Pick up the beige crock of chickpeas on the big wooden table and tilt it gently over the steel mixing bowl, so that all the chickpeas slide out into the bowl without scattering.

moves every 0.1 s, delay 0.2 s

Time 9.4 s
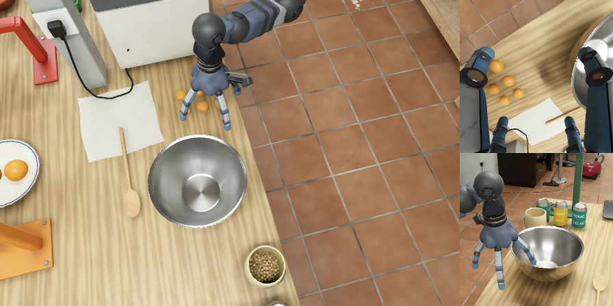C566 R488710377498599489415492449150t500414647i586500647m500586647r414500647e536670427

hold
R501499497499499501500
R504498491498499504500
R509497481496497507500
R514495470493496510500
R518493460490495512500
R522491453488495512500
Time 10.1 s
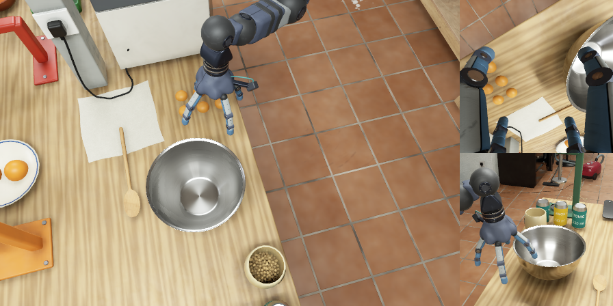C566 R490709371491598485417484446150t500414647i586500647m500586647r414500647e538671427

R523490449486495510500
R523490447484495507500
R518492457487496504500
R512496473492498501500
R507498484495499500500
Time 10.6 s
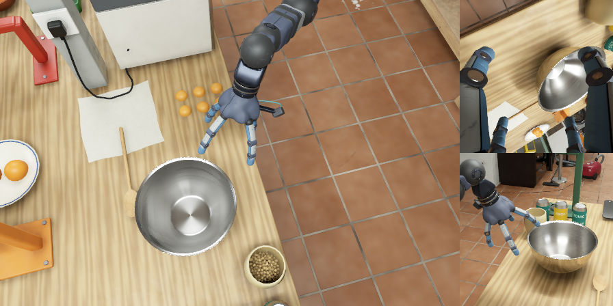C566 R501704345476589461427457447150t500414647i586500647m500586647r414500647e545672425

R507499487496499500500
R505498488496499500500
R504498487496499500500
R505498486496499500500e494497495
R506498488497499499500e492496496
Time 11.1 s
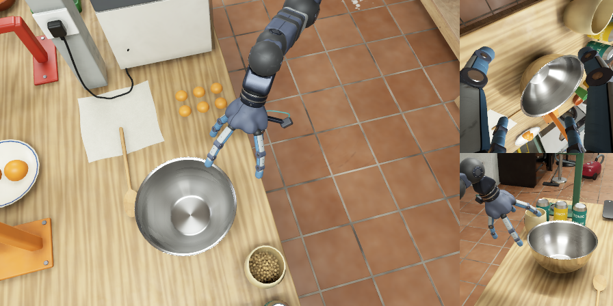C566 R504702337476585453428453449150t500414647i586500647m500586647r414500647e546671423

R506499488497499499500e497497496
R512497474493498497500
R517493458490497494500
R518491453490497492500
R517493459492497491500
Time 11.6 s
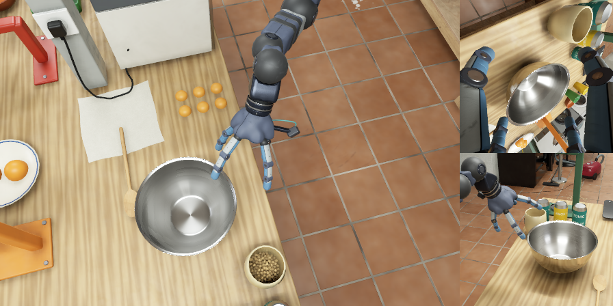C566 R509700326480581445428450452150t500414647i586500647m500586647r414500647e544670420

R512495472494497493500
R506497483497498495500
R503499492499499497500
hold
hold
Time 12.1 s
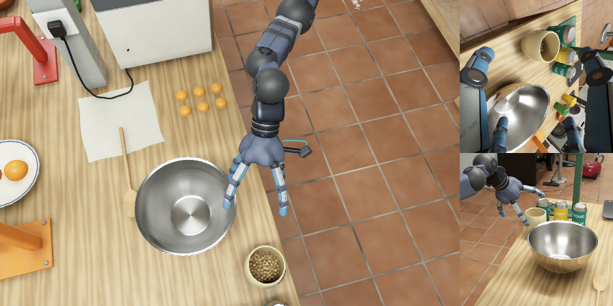C566 R516697310492577437424454454150t500414647i586500647m500586647r414500647e540663410

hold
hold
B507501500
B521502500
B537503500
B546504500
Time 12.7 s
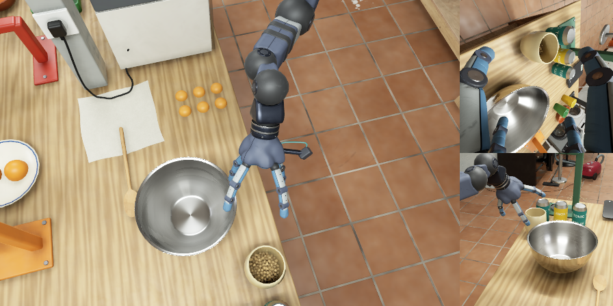C566 R517697308493577436424455454150t500414647i586500647m500586647r414500647e540663409

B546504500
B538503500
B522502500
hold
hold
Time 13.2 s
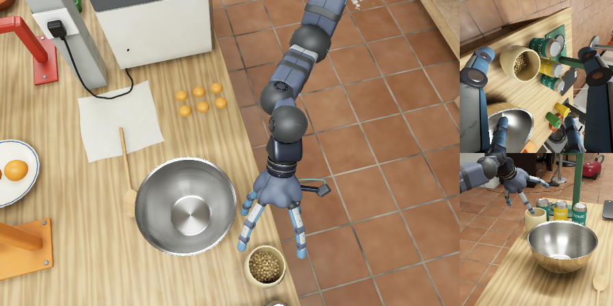C566 R524697287493577436424454454150t500414647i586500647m500586647r414500647e547663388

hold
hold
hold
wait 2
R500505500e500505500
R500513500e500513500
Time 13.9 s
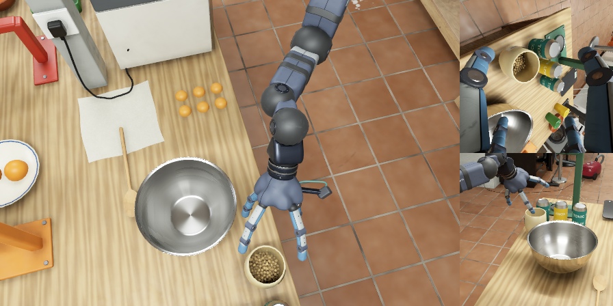C566 R524697287493577436424455454150t500414647i586500647m500586647r414500647e547663387

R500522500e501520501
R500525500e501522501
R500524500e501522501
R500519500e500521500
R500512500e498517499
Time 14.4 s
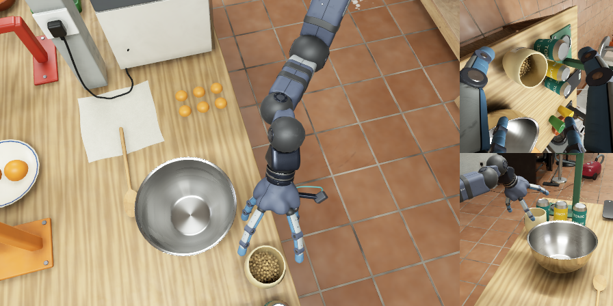C566 R524707287493577436424455454150t500414647i586500647m500586647r414500647e548670387

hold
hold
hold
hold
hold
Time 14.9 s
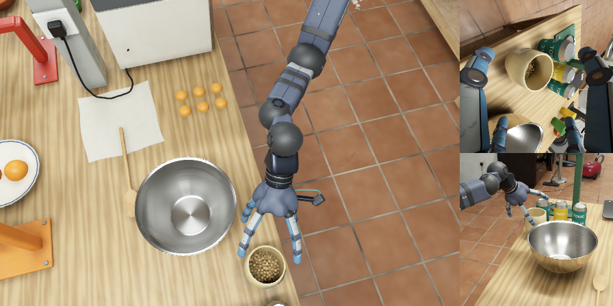C566 R524711287493577436424454454150t500414647i586500647m500586647r414500647e547676387

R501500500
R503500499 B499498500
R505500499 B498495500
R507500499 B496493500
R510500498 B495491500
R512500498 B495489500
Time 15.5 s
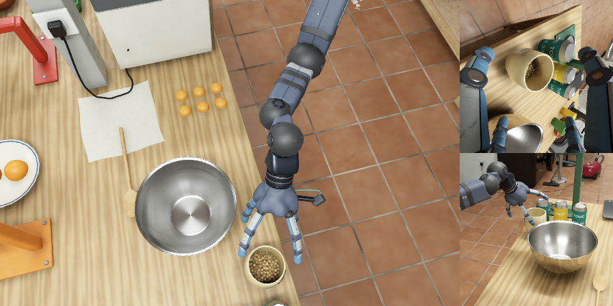C566 R524711287493577436424455454150t500414647i586500647m500586647r414500647e547677387

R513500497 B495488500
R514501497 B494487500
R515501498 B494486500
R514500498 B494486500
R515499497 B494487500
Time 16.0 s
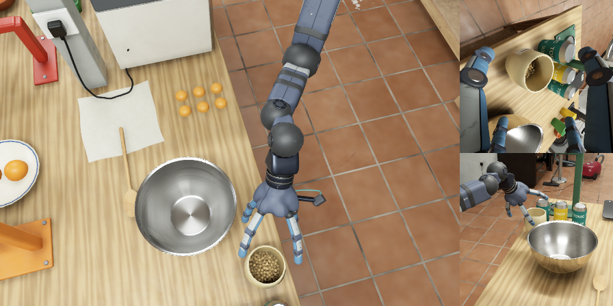C566 R524711287493577436424455454150t500414647i586500647m500586647r414500647e544678388

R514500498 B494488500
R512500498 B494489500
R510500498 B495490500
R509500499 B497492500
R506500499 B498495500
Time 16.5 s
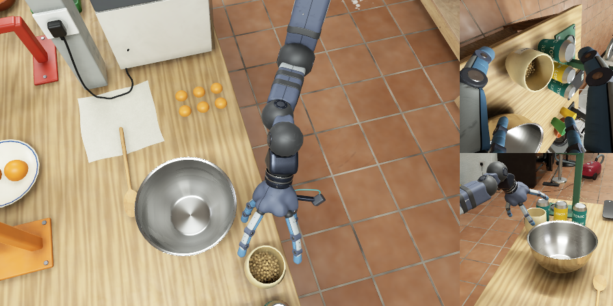C566 R524711287493577436424455454150t500414647i586500647m500586647r414500647e541679390

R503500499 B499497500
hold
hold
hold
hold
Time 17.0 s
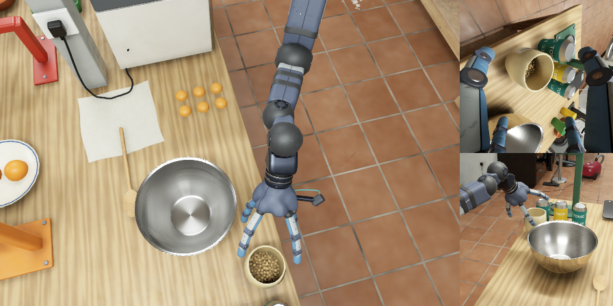C566 R524711287493577436424455454150t500414647i586500647m500586647r414500647e540679390

hold
R500507497
R501514492
R501523486
R500529483
R500530483
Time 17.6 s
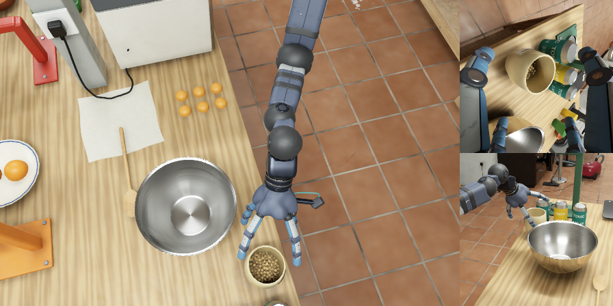C566 R524714286493577436424455454150t500414647i586500647m500586647r414500647e541679390

R500528483
R499525484
R498521486
R499517489
R499513492
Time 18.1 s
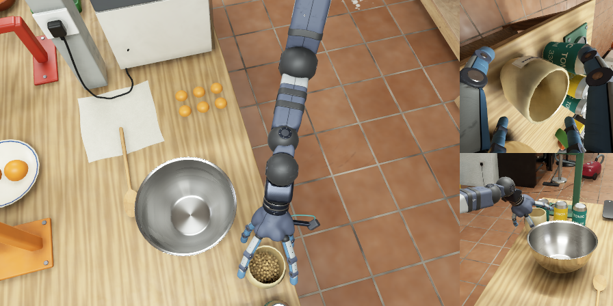C566 R524729277493577436424455454150t500414647i586500647m500586647r414500647e541673382

R500509495
R500505497
hold
hold
hold
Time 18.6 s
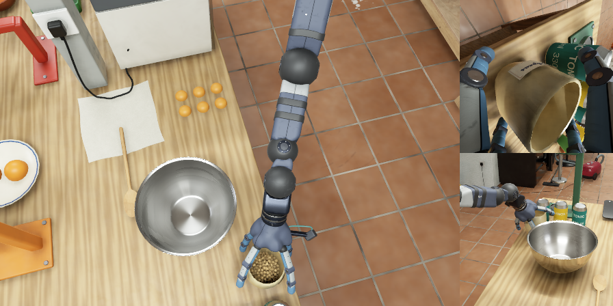C566 R524735273493577436424455454150t500414647i586500647m500586647r414500647e540668376

hold
Rt500503500i497500500m500497500r503500500
Rt500507500i493500500m500493500r507500500
Rt500510500i491500500m500491500r509500500
Rt500510500i490500500m500490500r510500500
Rt500509500i490500500m500490500r510500500
Rt500506500i489500500m500489500r511500500
Rt500505500i489500500m500489500r511500500
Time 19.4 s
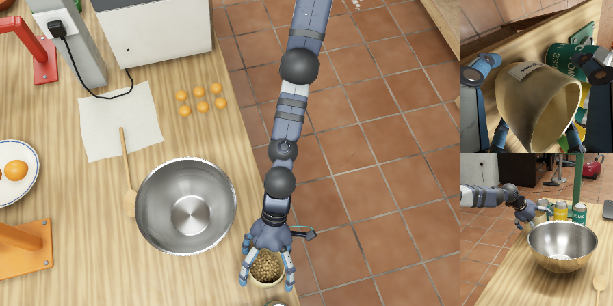C566 R524735273493577436424455454135t500425647i576500647m500576647r424500647e540668376

Rt500505500i489500500m500489500r511500500
Rt500507500i489500500m500489500r511500500
R500500499t500507500i489500500m500489500r498500500
Rt500508500i490500500m500502500
Rt500508500i502500500
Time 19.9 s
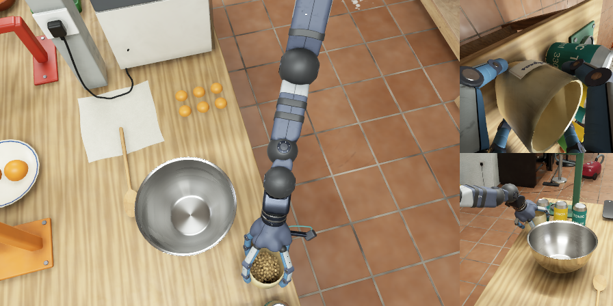C566 R524736273493577436424455454107t500436647i558500647m500559647r439500647e540668376

Rt500503500i492501499m501490499r510500500
Rt500515499i473500495m501469495r531500497
Rt500528495i455500486m500453487r547500490
Rt500532494i453501484m501452486r550501488
hold
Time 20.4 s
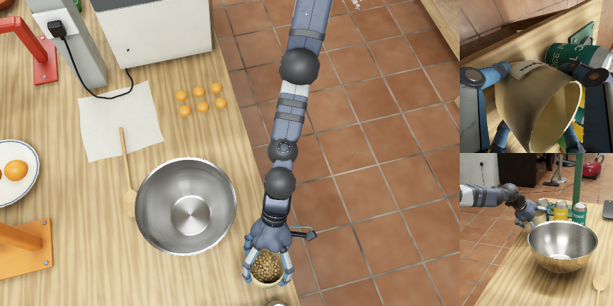C566 R524735272493577436424455454100t500441647i553499646m499557647r438499647e540667375

Ri455502485
Rr549500488
R499498500
R499494500
R500489499
R500481498
R500473499
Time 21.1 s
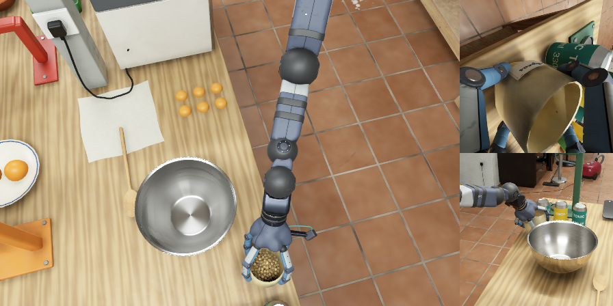C566 R524734273493577437424455454098t500442647i552499646m499556646r439500647e540668376

R499471500
R500473499
R500480499
R500490499
Rm502454486r549499488
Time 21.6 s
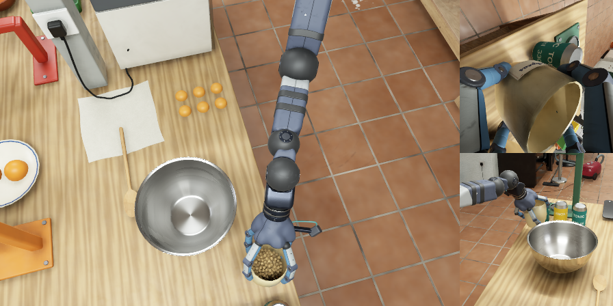C566 R524722273493577436424455454098t500442647i552499646m499556646r439500647e541670378

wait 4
R500499499
hold
hold
hold
R499495500500497501500i455501485m503454486r549498488
R498491500501494503500
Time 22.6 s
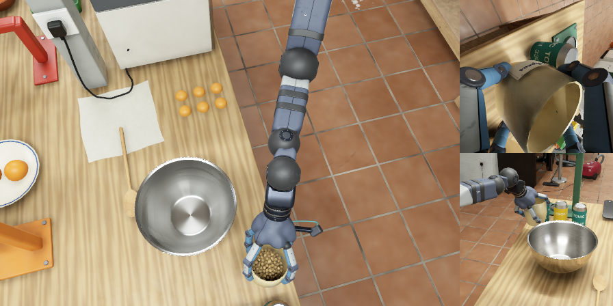C566 R524721272493577436424455454098t500441647i552499646m499556646r439499647e540670378

R495484501501490506500
R494478501502485509500
R491475502503481511500
R489473502503478512500
R487474503503477513500t500536492i451502482m501449483r553501484
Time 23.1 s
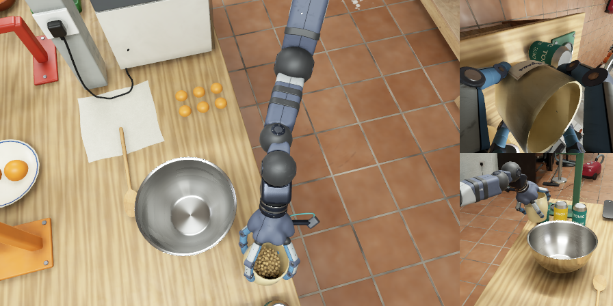C566 R522713273496578437439449440098t500441647i552498646m499556646r439499647e538669378

R486475504503476513500
R486477504503476513500
R484478504503477513500
R484481504504477513500
R483485504504476513500
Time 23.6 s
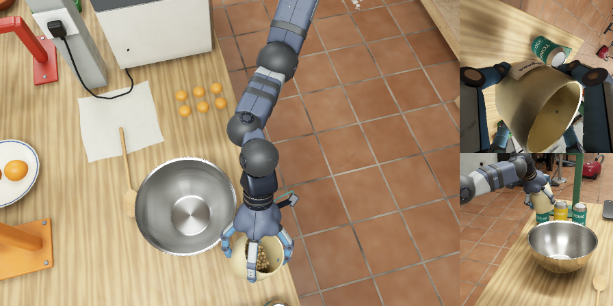C566 R515701275503581441483442420098t500441647i552498646m500555646r439500647e527661373

R483490505503476513500
R482494506503476513500
R482497506504477513500
R481498505503477513500
R480499505503477513500
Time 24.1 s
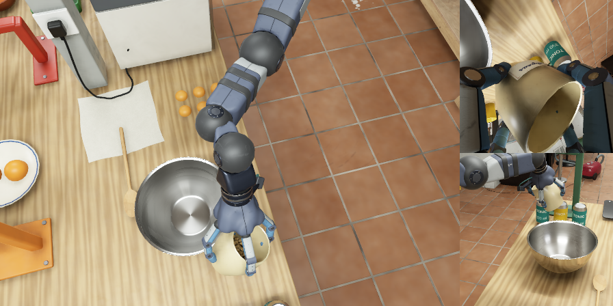C566 R506696278507585448533449420098t500442647i552498646m500555646r439500647e517649369

R479499506503477513500
R479497506503477514500
R479498506503477514500
R478498506503477514500
R478498506503477514500
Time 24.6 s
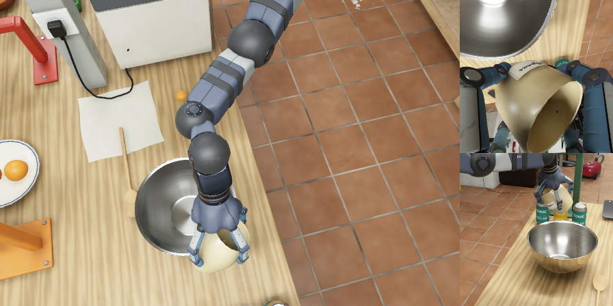C566 R495696282507590456574466441098t500442647i552498646m500556646r439500647e511639367

R478498507503477514500
R478499507502477514500
R477498506501477515500
R478499507500477515500
R480500508499478516500
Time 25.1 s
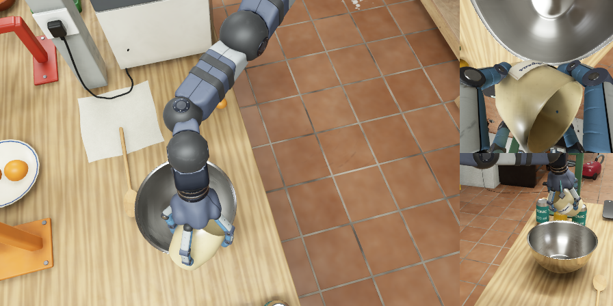C566 R483695285501593462597490478098t500442647i553498646m500556646r439500647e507633367

R480501508497479516500
R483502508495480516500
R484503507493482516500
R488505508492486515500
R491505507490488514500
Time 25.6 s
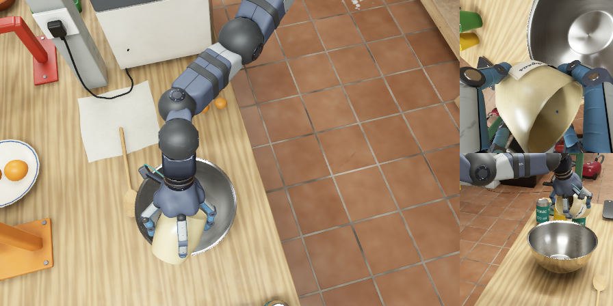C566 R473696289490589456597519517098t500442647i553498646m500556646r439500647e506643373

R493506507489490513500
R495507507487492513500
R499507506486496510500
R502507506485499507500
R501505505486500505500
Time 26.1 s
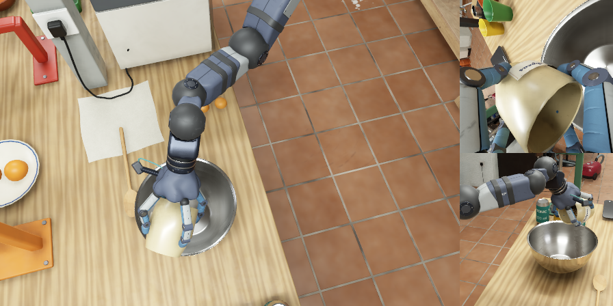C566 R468700293480575437584546529098t500442647i553498646m500556646r439500647e511663385

R502505506487500504500
R501504505489500504500
R502504504490500504500
R501503503490500503500
R501503504491500503500
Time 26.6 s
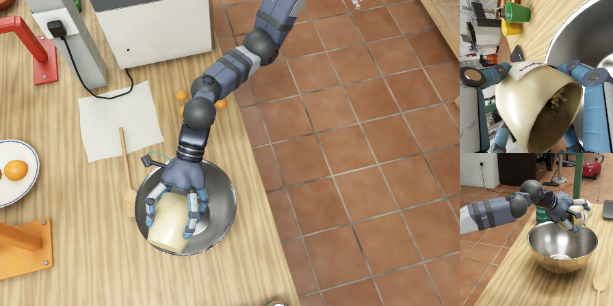C566 R469703295475557422579558517098t500442647i553498646m500556646r439501647e519676397

R501503504491500503500
R501503504491500503500
R501503504491500502500
R501501504491500502500
R502501504491500503500
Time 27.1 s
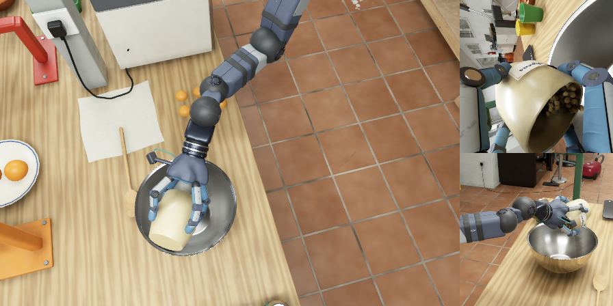C566 R470704297473544414576564508098t500442647i553498646m500556646r439501647e524682404

R502500505492501503500
R501500505492500503500
R501499504491500503500
R501500504491500503500
R502500504491500503500
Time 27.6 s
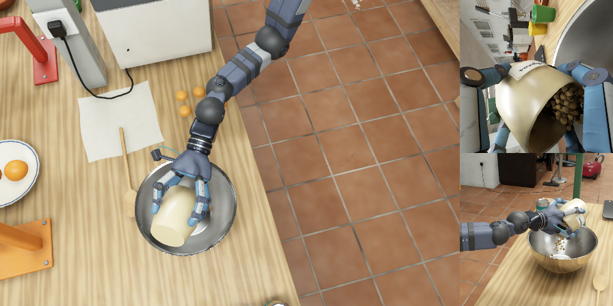C566 R471704299471529409573568498098t500442647i553498646m500556646r439501646e528685409

R501499504491500503500
R501497504492500503500
R502497504492500503500
R502497504492500502500
R501498504493500502500
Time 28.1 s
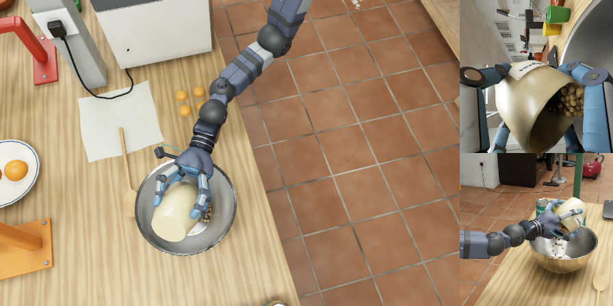C566 R471703302469511405569571486098t500442646i553498646m500556646r439501646e530686412

R500498503495500502500
R500499501497500501500
hold
hold
R500499500
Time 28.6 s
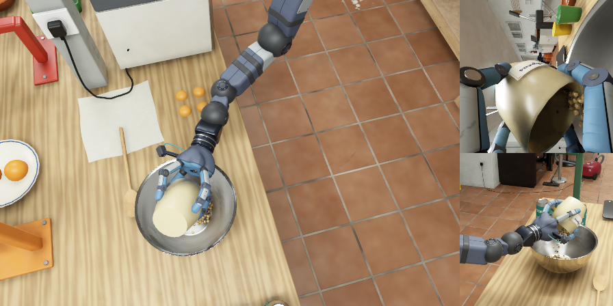C566 R472702303469501405567571479098t500442646i553498646m500556646r439501646e530687413

hold
hold
hold
hold
hold
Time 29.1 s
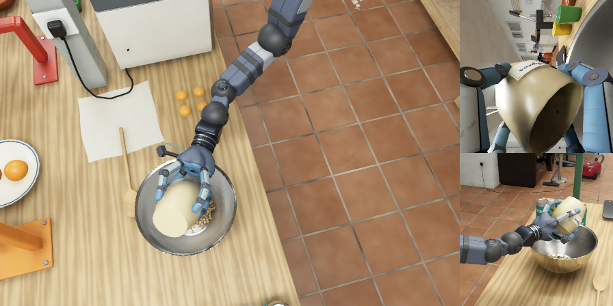C566 R472702303469501405567571479098t500442646i553498646m500556646r439501646e530687413

hold
hold
hold
hold
R499500499502500499500
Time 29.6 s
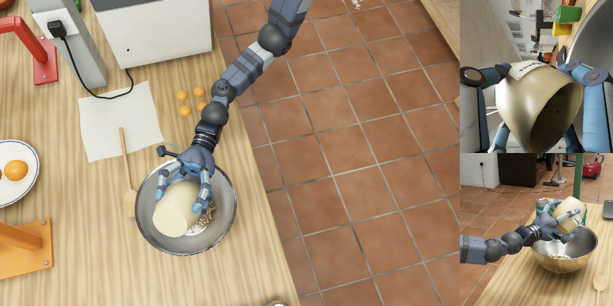C566 R472702303469501405567571479098t500442647i553498646m500556646r439501646e530687413

R499500497505500498500
R498501494509500497500
R498503491513500496500
R497502490517500494500
R496499489520500493500
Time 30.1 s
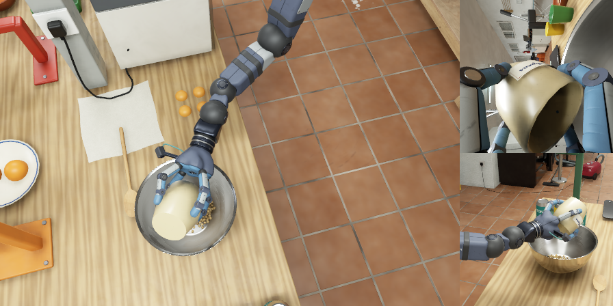C566 R471703302469509405569571484098t500442647i553498646m500556646r439501646e530686412

R496495489522500493500
R496493489522500493500
R496491489522500492500
R496489489522500492500
R496488490522500493500
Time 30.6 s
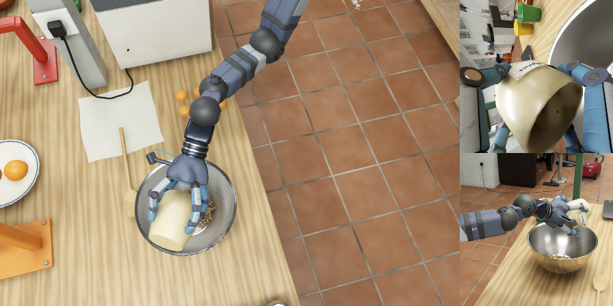C566 R470703296473550417578561512098t500442647i553498646m500556646r439501646e524681403

R497489491520500493500
R500489492517503491500
R502490493514506488500
R506491492512509487500
R508492492510512486500
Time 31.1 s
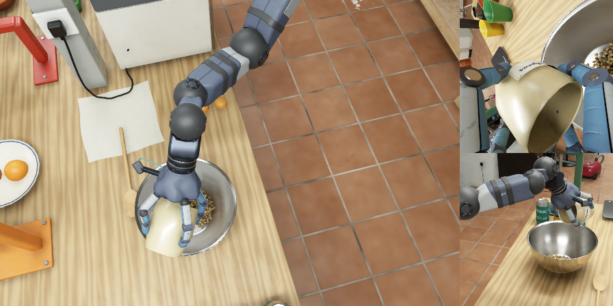C566 R469699292482579441587541528098t500442647i553498646m500556646r439501646e512663385

R513493491508515484500
R516494491507518483500
R522495489505523481500
R527496489503528480500
R529497489500531480500
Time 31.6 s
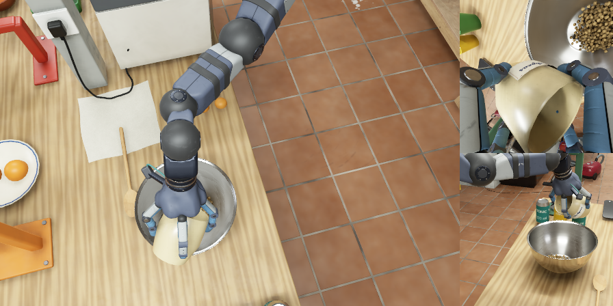C566 R476696288493591459599510506098t500442647i553498646m500556646r439501646e507643372

R530499489498531481500
R530500490496531482500
R530499490495532482500
R529499491496532481500
R529499490496533481500
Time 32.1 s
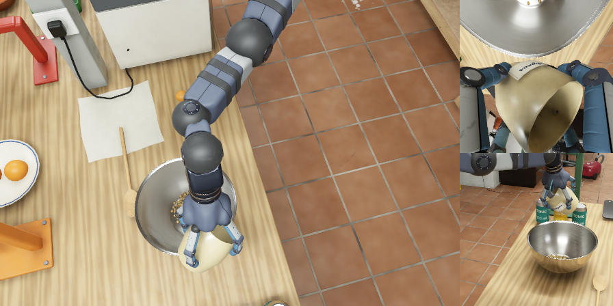C566 R492695282502590457584475452098t500442646i553498646m500556646r439500646e510638367

R527500490496533481500
R528501492495533481500
R525502492495533481500
R525506492496533481500
R522513492496532481500
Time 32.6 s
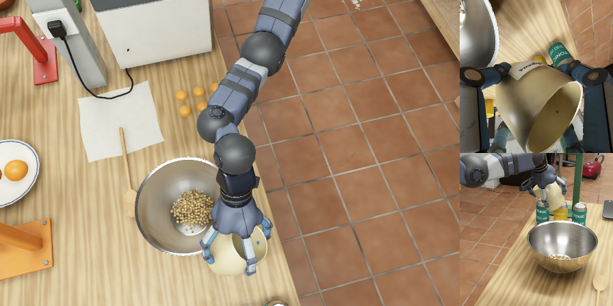C566 R507695277504586448529450419098t500442646i553498646m500556646r439500646e517648368

R520520494495531482500
R517524496496529484500
R516526496496527485500
R514529495496528485500
R513534497496528485500
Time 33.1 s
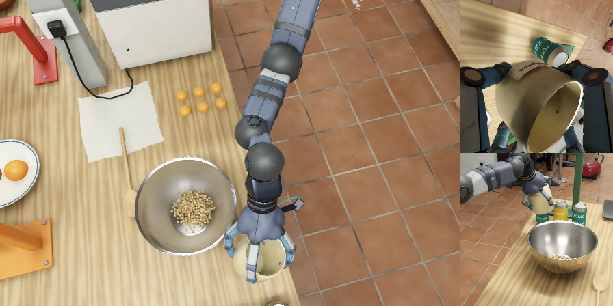C566 R517704274501581442469445422098t500442646i553498646m500556646r439500646e529662373

R510538497497524487500
R507541498497519490500
R503538499498511495500
R501532500
R499523499
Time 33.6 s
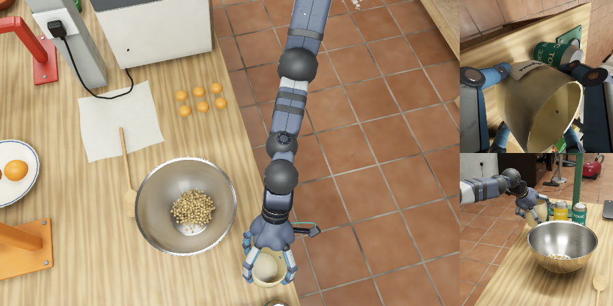C566 R523725272493578438425455451098t500442646i552498646m500556646r439500646e540668376

R500516500500500500500
R500510501
R500505500
R499502499
hold
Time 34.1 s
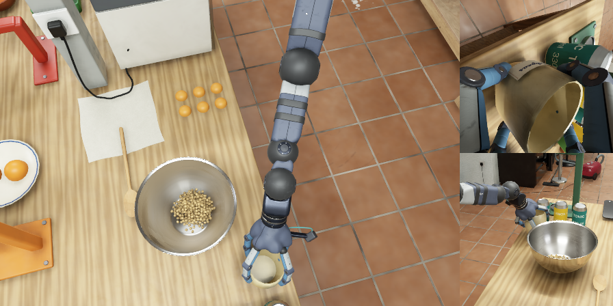C566 R524735272493578438424456453098t500442646i552498646m500556646r439500646e540666374

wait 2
Rt500518498i473501495m501472496r529500497
Rt500501500i500500501m500500501r500500501
Rt500499500r499500500
Ri501500500m500500499
Rt500501500m500500499
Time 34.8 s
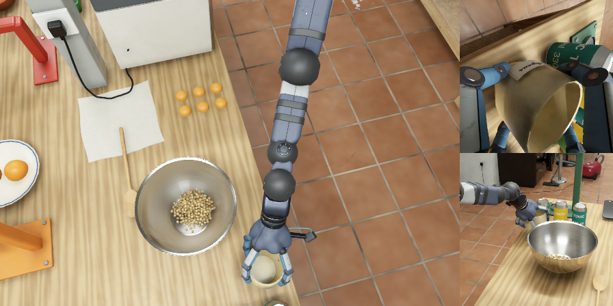C566 R523735272493578438424456453100t500441646i553498646m500557647r438500647e540666373

Rt500500501r501500500
Rt500496500i504500500m501504500r497500500
Rt500492500i513501500m501510500r492500500
Rt500490499i516502499m501513500r488500499
Rt500490500i515502500m500512500r489500500
Rt500490500i512501500m500510500r490500500
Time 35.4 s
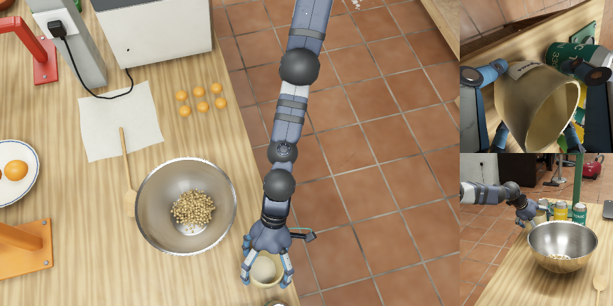C566 R523735272493578438424456453116t500433647i563498647m500565647r431500647e540666373

Rt500491500i511500500m500510500r490500500
Rt500490500i509500500m500509500r492500500
Rt500495500m500506500
Rr500500501
Rt500501500r502500500
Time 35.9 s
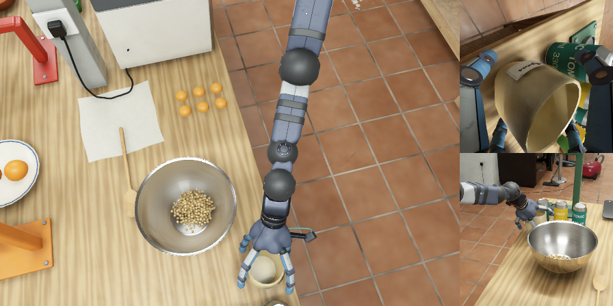C566 R523735272493578438424456453149t500417647i582500647m500582646r414500646e540666373

R501498501r503500500
R501494504
R501485509
R501476516
R502467522499501500500
R503461526497502500500
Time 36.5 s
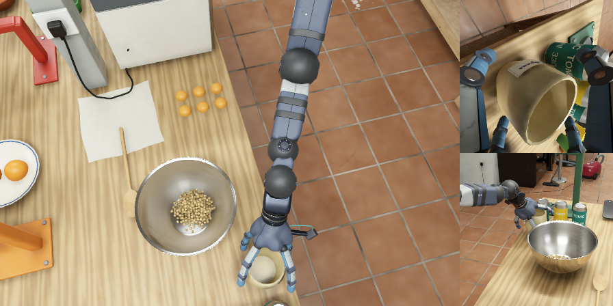C566 R524732274493578438424456453150t500417647i583500647m500583647r417500647e540669377

R504459527495503501500
R504460527494504501500
R503466522495504500500
R502476515497502500500
R501487508
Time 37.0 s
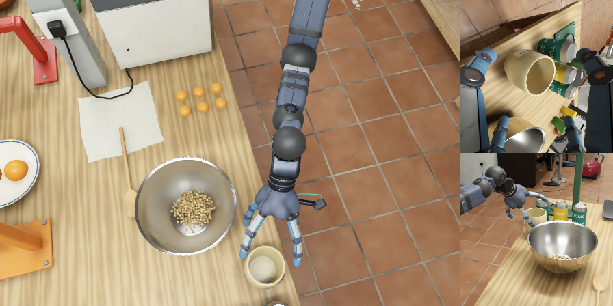C566 R525714286490575434423453458150t500417647i583500647m500583647r417500647e544681393

R500495503
hold
hold
hold
hold
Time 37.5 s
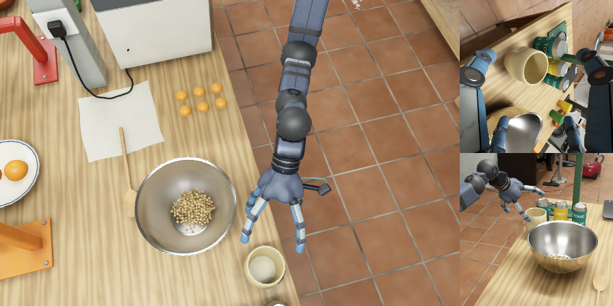C566 R525705292488572432422451461150t500417647i583500647m500583647r417500647e544683396

hold
hold
hold
hold
hold
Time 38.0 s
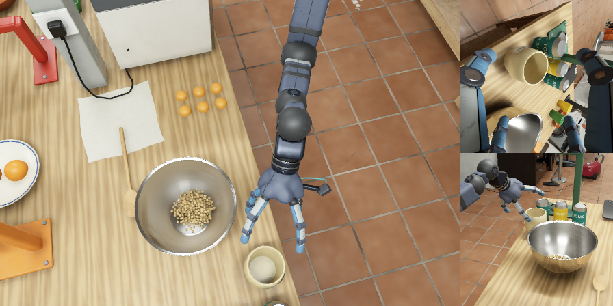C566 R525705292488572432422451461150t500417647i583500647m500583647r417500647e544683396

hold
hold
hold
hold
hold
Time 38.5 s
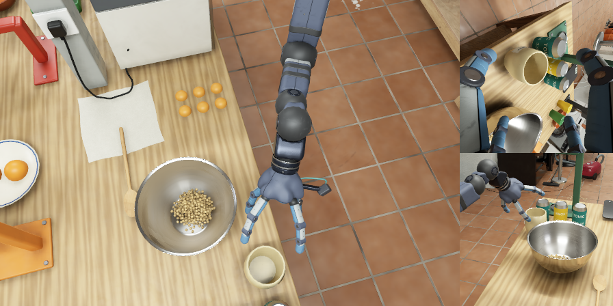C566 R525705292488572432422451461150t500417647i583500647m500583647r417500647e544683396

done
